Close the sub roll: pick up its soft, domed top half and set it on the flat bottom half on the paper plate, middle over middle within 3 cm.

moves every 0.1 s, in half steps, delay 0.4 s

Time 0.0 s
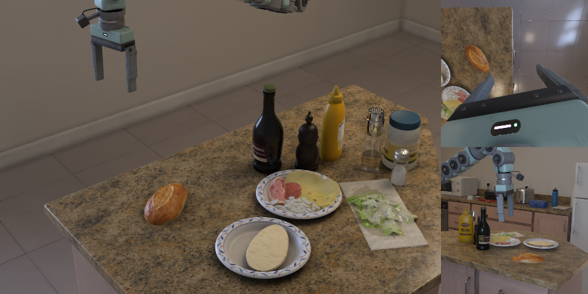C531 R430694654497600493423502564110e479628686

hold
B497503503
B488511510
B476520520
B466529528
B460534534
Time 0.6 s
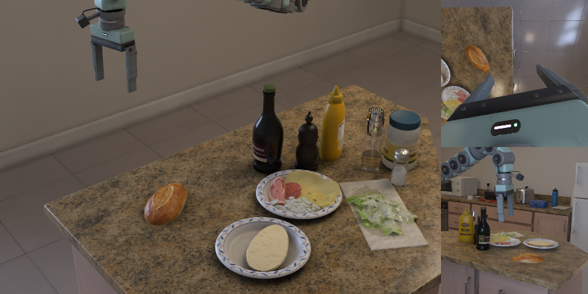C531 R430694654497600493423502564110e479628686

B457537536
B457536535
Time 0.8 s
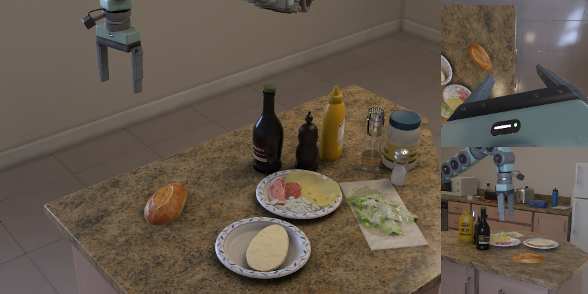C531 R437694651497600493422502562110e483628685

B462531531
B471524525
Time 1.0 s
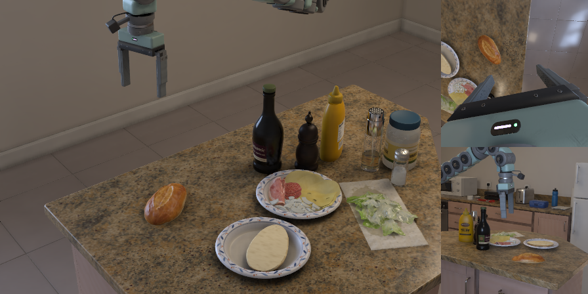C531 R454694644498600493419502558110e496628680

B483515516
B494506506
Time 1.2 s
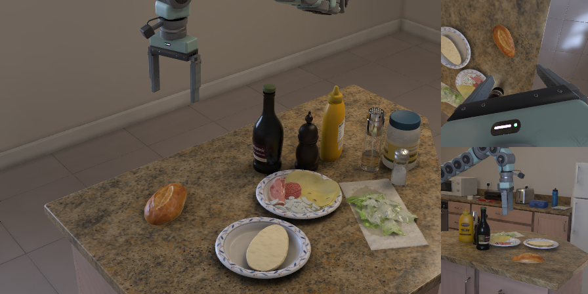C531 R474694636498600493416502554110e514628674

hold
hold
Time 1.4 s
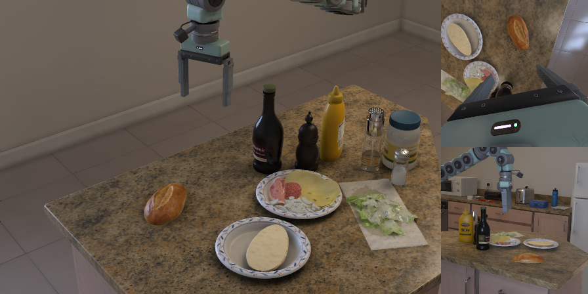C531 R492694631498600493413502550110e531628671

hold
hold
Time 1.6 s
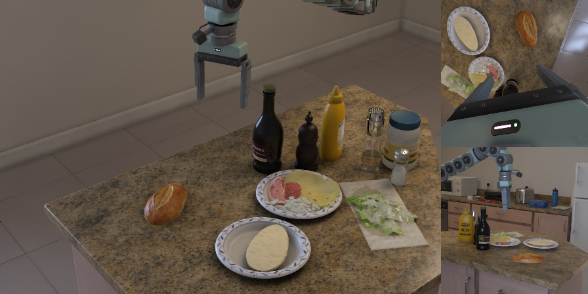C531 R499694628498600493412502548110e540628669

R497502496498500502500
R484512484493498509500
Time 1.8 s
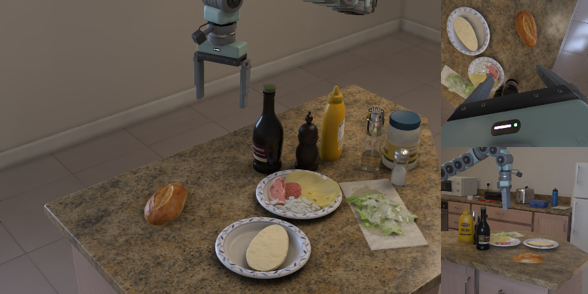C531 R498694629498600493412502548110e541628669

R467524468486496518500
R450536460479494525500
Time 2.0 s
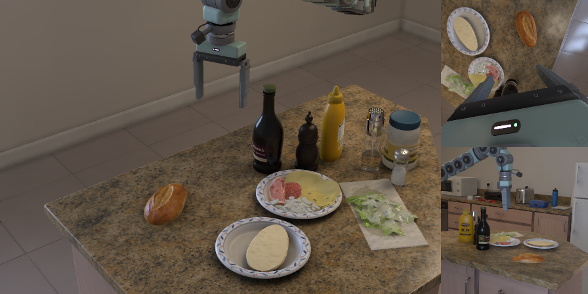C531 R498694629498600493412502548110e540628669

R442544457474492528500
R433556467469488526500
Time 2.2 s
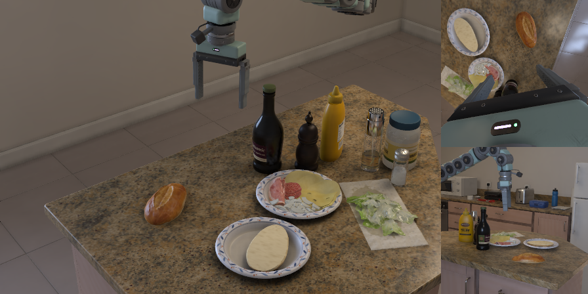C531 R497695628497600492412501548110e540628669

R430564475466486521500
R430572489464484517500
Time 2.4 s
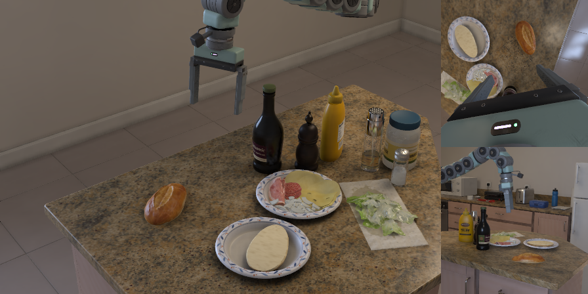C531 R493697624490599486412498547110e542633668

R439574498465484511500
R459564508473488508500
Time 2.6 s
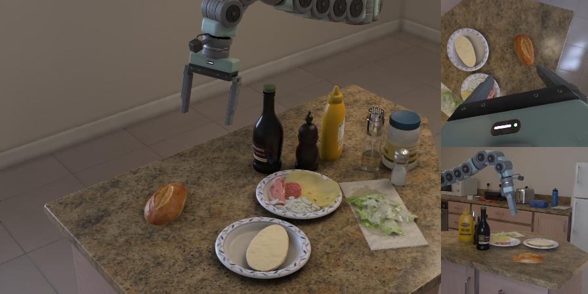C531 R487703620482595476410494544110e543641669

R473542506480492505500
R486534504484494502500
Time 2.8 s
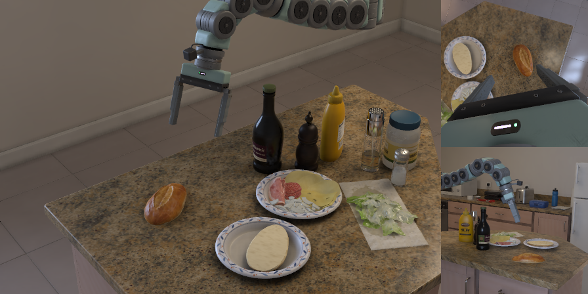C531 R480709617478591464408493540110e542649672

R481528507486498502500
R487532508488496502500
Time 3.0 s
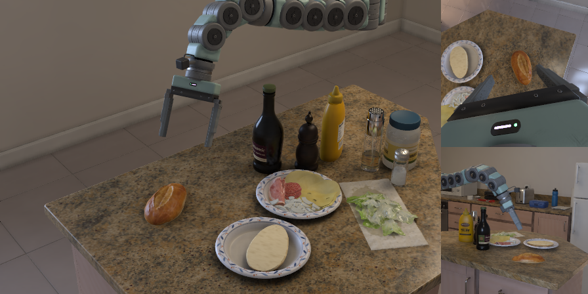C531 R474717618478586453407495535110e539655678

R486528504488496502500
R487538508484496502500
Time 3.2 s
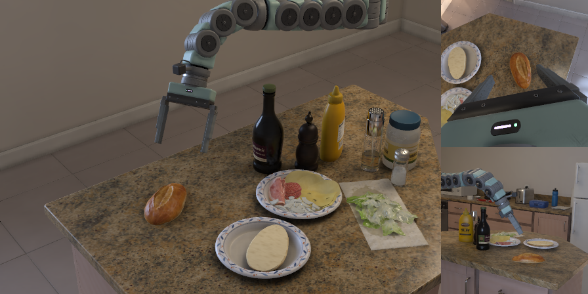C531 R472721618478582448406496533110e537657682

R483548510480496503500e444472550
R489546508480494503500
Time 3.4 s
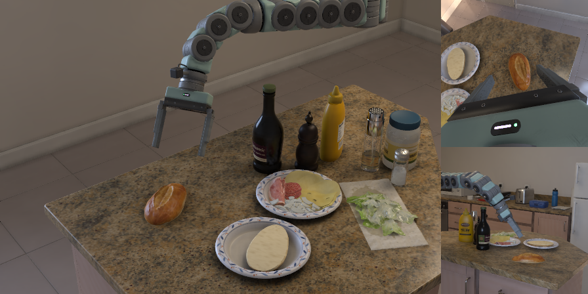C531 R470724619478580444405497532110e536659684

R495532509e514644512
Re533640493
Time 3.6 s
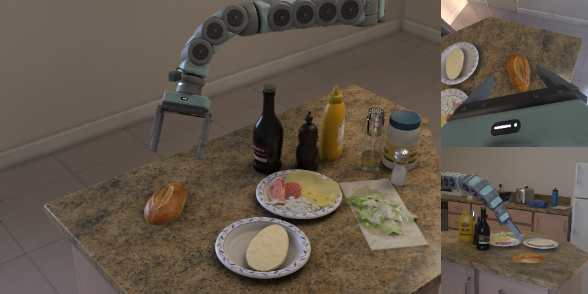C531 R469728620479577440405498531110e534660686

Re539634489
Re539636487
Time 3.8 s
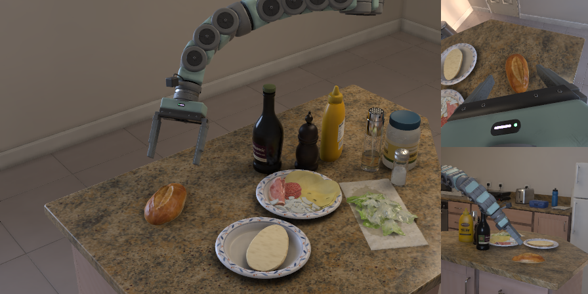C531 R466733620479572434404499530110e529656691

Re539636489
Re539636489
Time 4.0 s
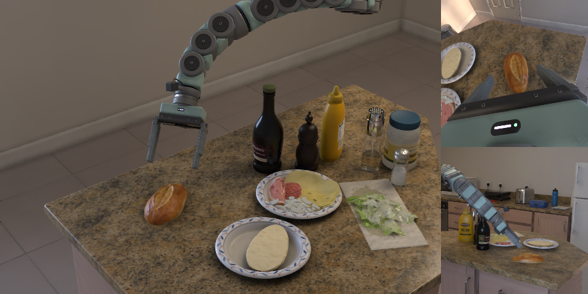C531 R466735621479571432404500529110e525658694

Re539636489
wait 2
R496528484496502501500e500532488
R491550467494504501500e500558474
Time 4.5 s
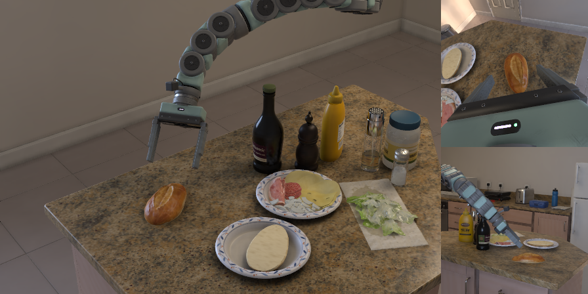C531 R466735621479571432404500529110e526657694

R490564459494504503500e496568468
R486560457494504503500e490566471
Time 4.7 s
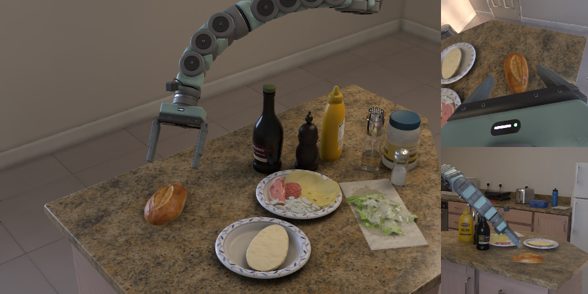C531 R466735621479571432404500529110e525658694

R486554459496504503500e492560473
R487546463498502502467e493556477
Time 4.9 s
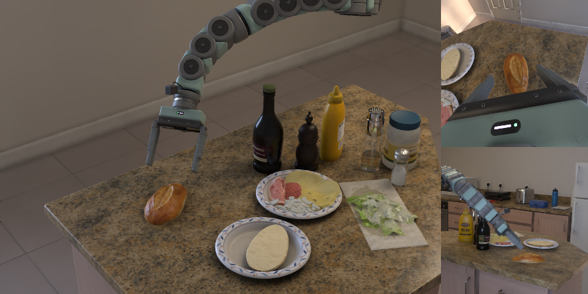C531 R465738619479570431405500530110e525660693

R490536469e492546483
R491528479e492540489
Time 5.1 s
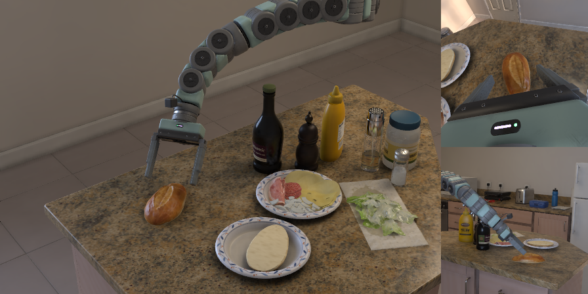C531 R464745615478568431405500531110e525667690

R494512487
hold
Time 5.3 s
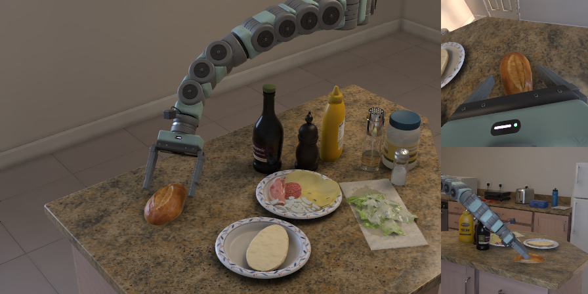C531 R463751611477568430405500532110e524673687

hold
hold
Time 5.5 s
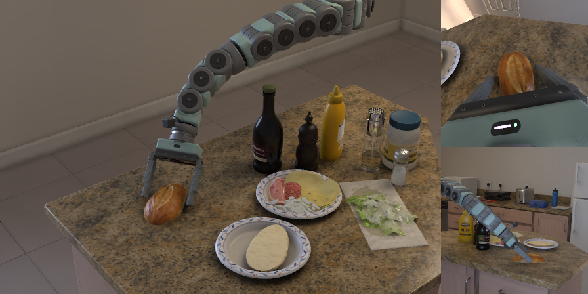C531 R462755608476568430405500532109e522678685

hold
hold
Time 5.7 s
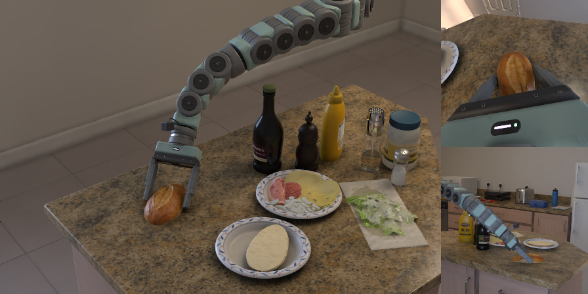C531 R462755607477568430405500532091e522681685

hold
R502474498
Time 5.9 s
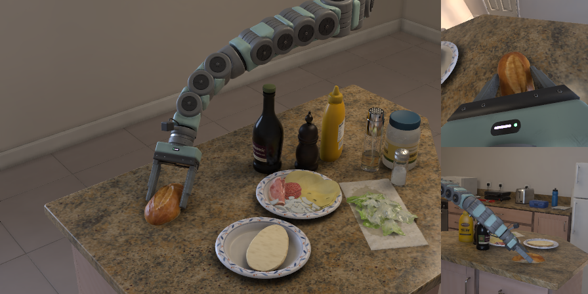C531 R462755607476568430405500532077e522681685

R503448495
R509430489e509430493
R516440488e521452491
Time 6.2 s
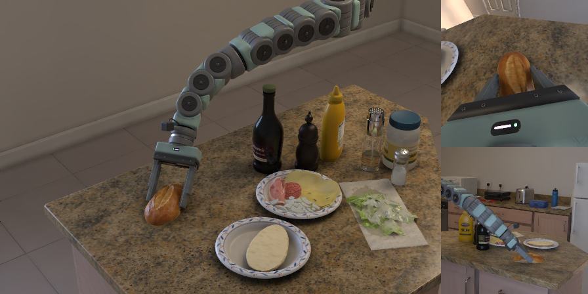C531 R462755607476568430405500532077e522681685

R515462492500500498500e520476495
R506486497e508494497
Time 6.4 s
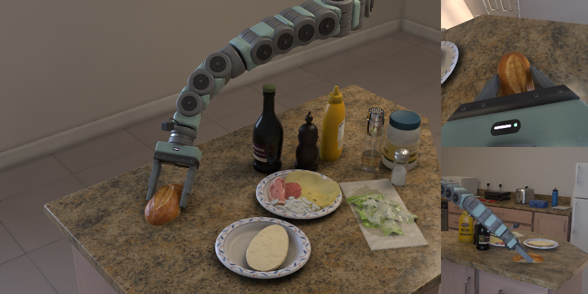C531 R462754607476568430405500532077e522680684

R498498502
hold
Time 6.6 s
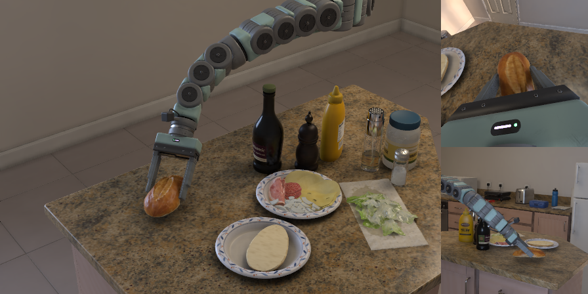C531 R462747606476567430405499532077e523672684

hold
hold
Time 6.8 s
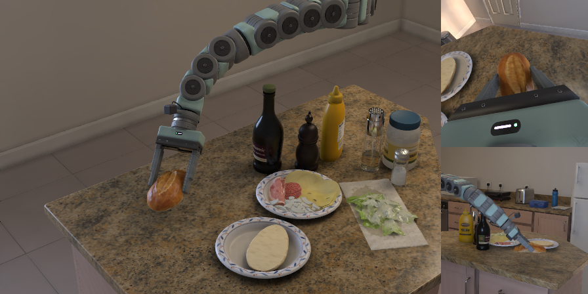C531 R464742604476567430405500532077e525669683

hold
R498496498
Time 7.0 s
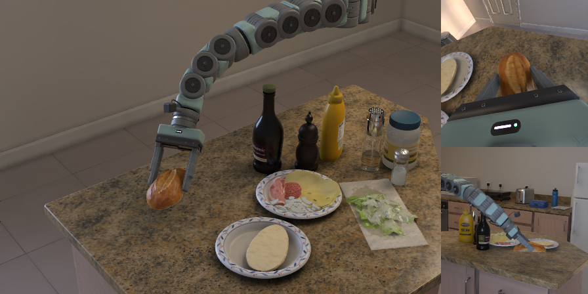C531 R464741605476567430405500532077e525669683

hold
hold
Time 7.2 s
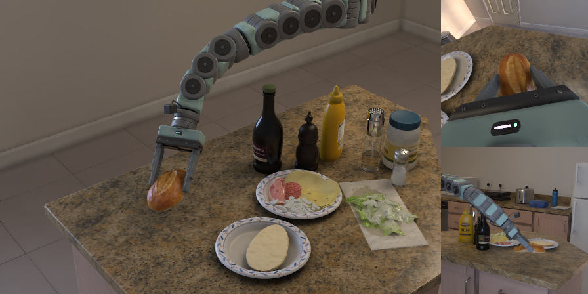C531 R464742605477568430405500532077e525670683

hold
R528488482e535498487
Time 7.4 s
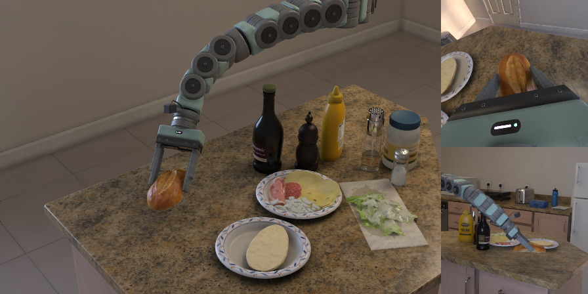C531 R464742605476567430405500532077e525669683

R558474464e563490475
R586466446e582492465
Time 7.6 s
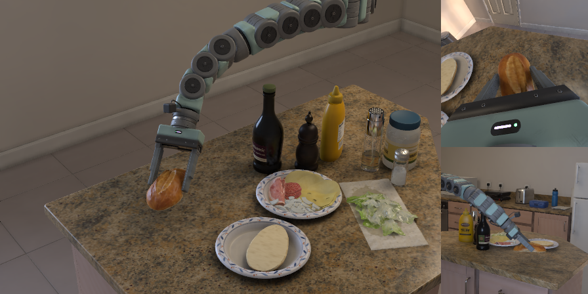C531 R464741605476567430405500532077e525669683

R587462442500502500500e588488462
R597468438502502500500e593498459
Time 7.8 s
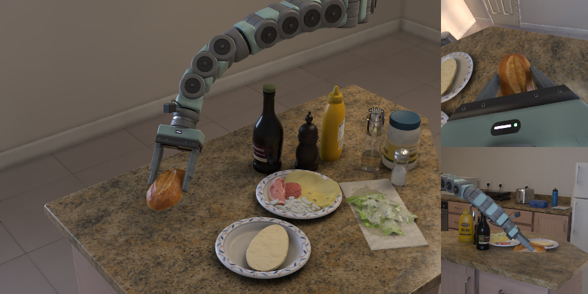C531 R464741605476567430405500532077e525669683

R598472436e592492461
R594474435500502502500e586496462
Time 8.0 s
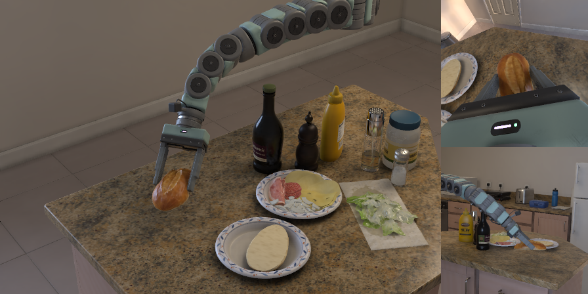C531 R470739601476567430405500532077e531669681

R592476431
R594486431500504500500e577504459
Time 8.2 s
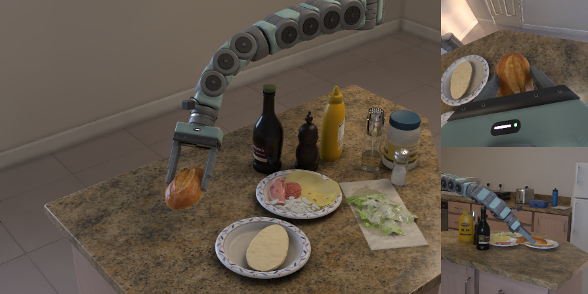C531 R478735595476567430405500533077e540668677

R591492427e571504458
R587514428502504500500e560508453
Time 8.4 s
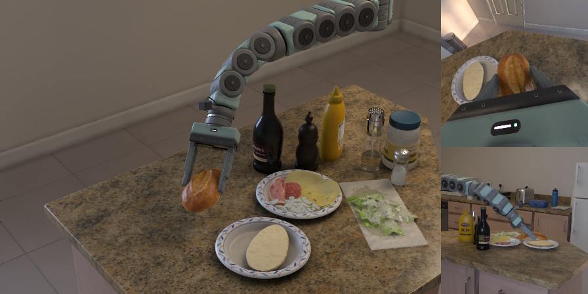C531 R488732589476568430406500533077e549667673

R577528429500504500500
R564550437500504500500
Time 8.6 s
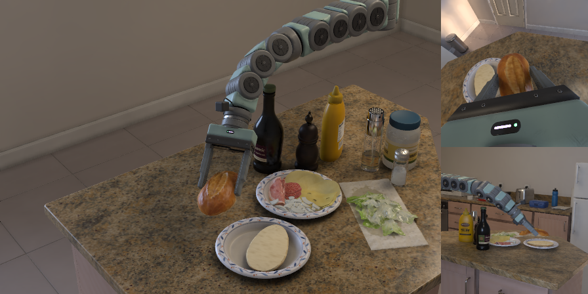C531 R498730582475567430406500534077e557666669

R544564452
R524568470
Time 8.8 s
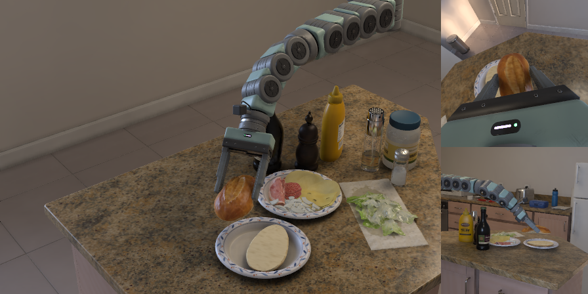C531 R508729574474568431406500535077e565667664

R512562484
R505554495
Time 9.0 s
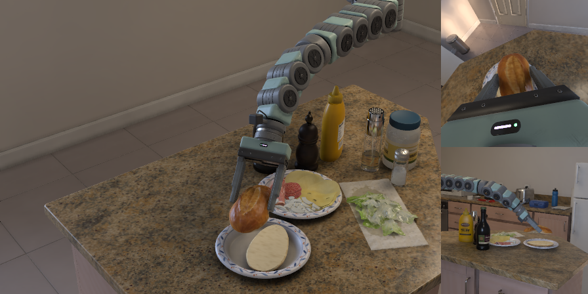C531 R516731567474568432407500536077e570668659

R500540500
R498520500
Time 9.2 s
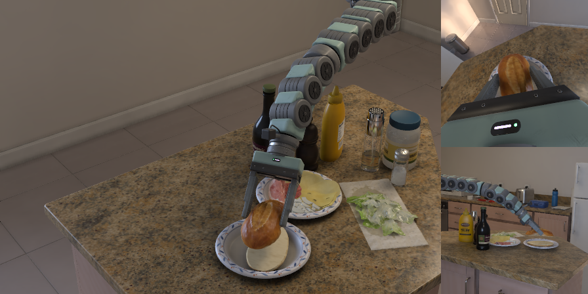C531 R521738561473568432407500537077e572671655

hold
hold
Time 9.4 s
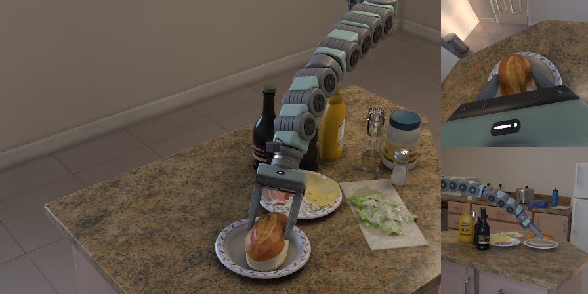C531 R523744559473568432407500537077e572675653

hold
hold
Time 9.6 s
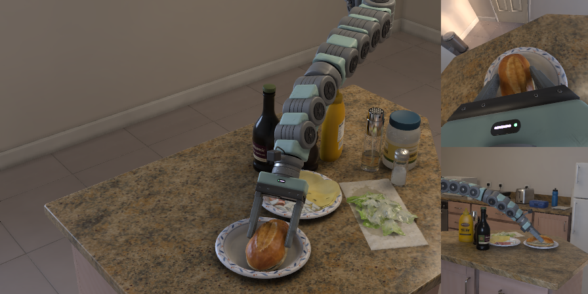C531 R524749559473568432407500537077e571679653

hold
hold
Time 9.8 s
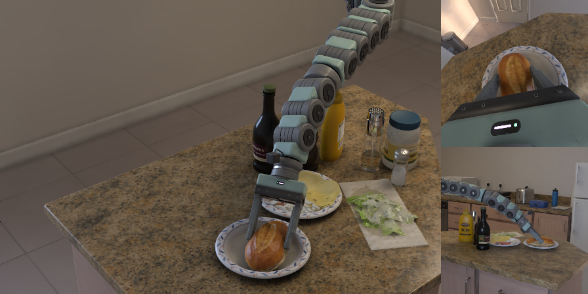C531 R523750559473568432407500537077e571679653

R502502500
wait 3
R500500500500502500519
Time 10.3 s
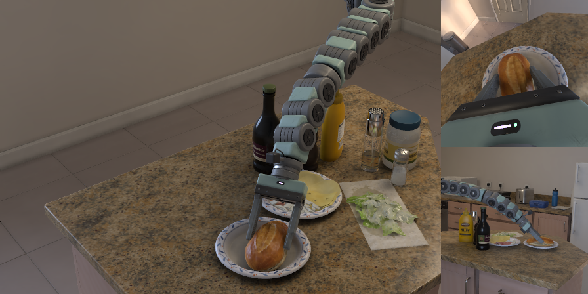C531 R523750559473568432407500537077e571679653

hold
R500500500500500500500
R500500500
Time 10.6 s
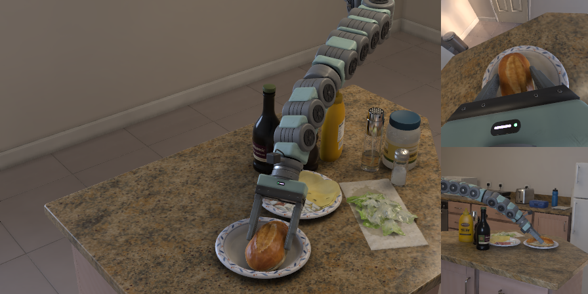C531 R523750559473568432407500537077e571679653

hold
hold
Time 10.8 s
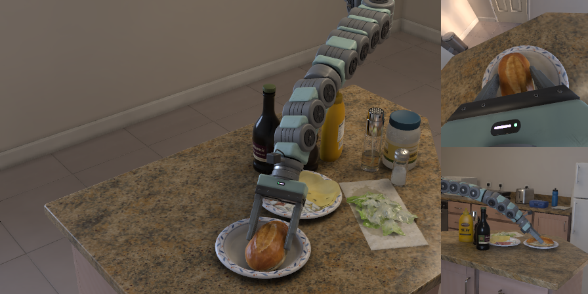C531 R523750559472568432408500538077e571679653

hold
hold
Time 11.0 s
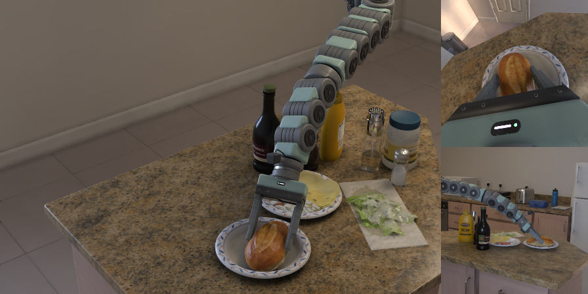C531 R523750559472568432407500538084e571679653

R503478504500500500514
R506442511
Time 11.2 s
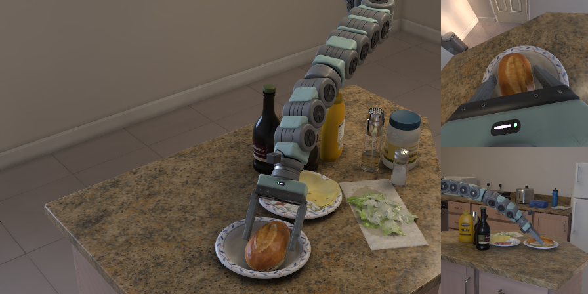C531 R523750559472568432407500538096e571679653

R508410517e523428517
R509398523
R510398527
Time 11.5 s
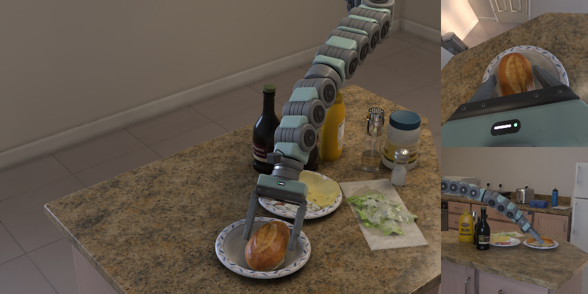C531 R523750559472568432407500538096e571679653

R507398525
R505422522
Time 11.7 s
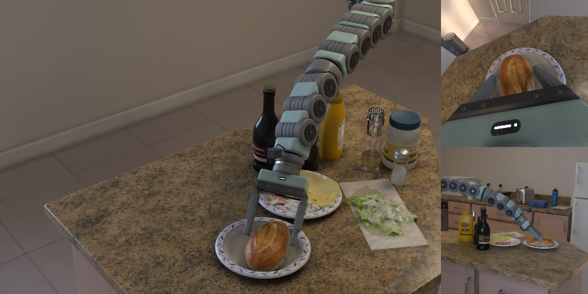C531 R524745560472567431407500538096e572673654

R500462512
hold
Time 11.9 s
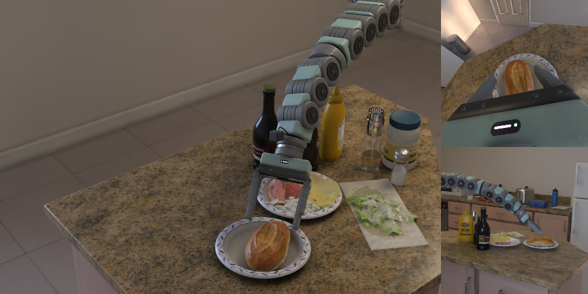C531 R525735562473567431407500537103e575666656

hold
hold
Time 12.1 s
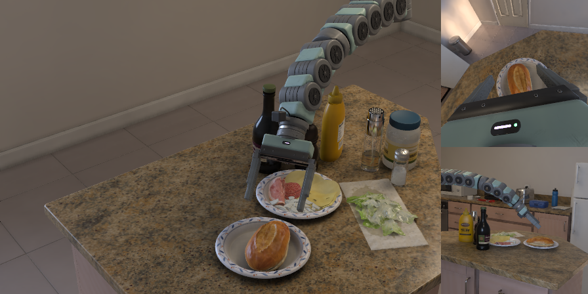C531 R526724565473567431407500537110e578659659

hold
hold
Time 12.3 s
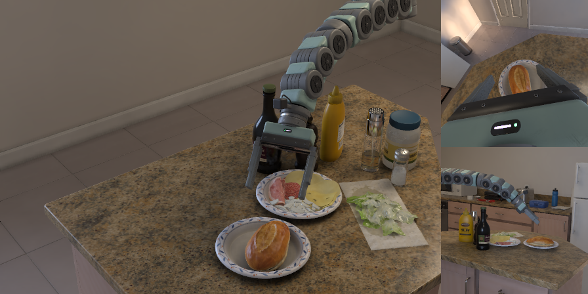C531 R527719567472568432407500538110e579657661

hold
hold
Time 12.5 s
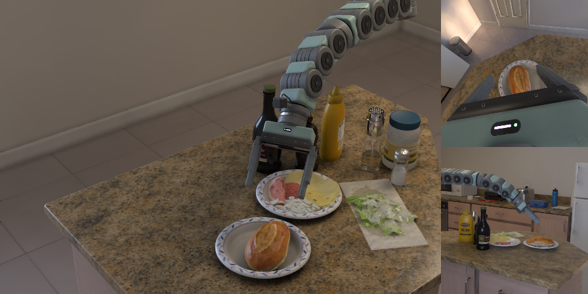C531 R526719566472568432407500538110e579658660

hold
hold
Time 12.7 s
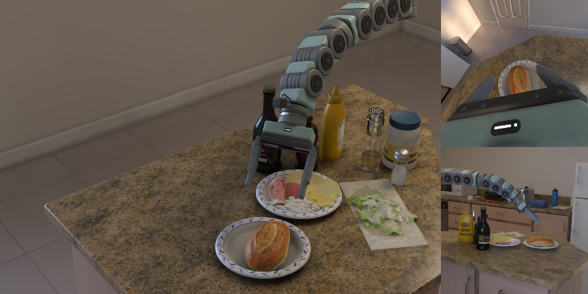C531 R526719566472568432407500538110e579658660

hold
hold
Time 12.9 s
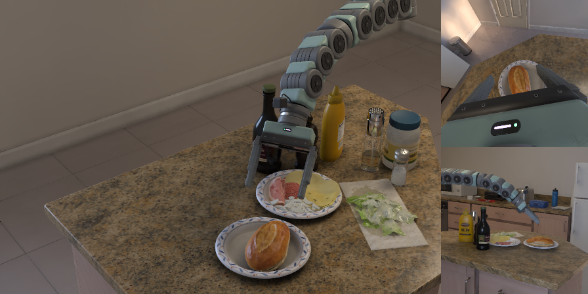C531 R526719566472568432407500538110e579658660

hold
hold
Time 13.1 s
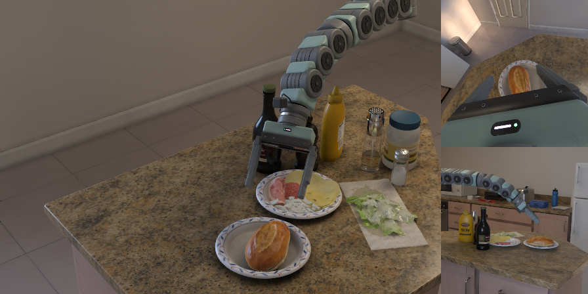C531 R526719566472568432407500538110e579658660

done
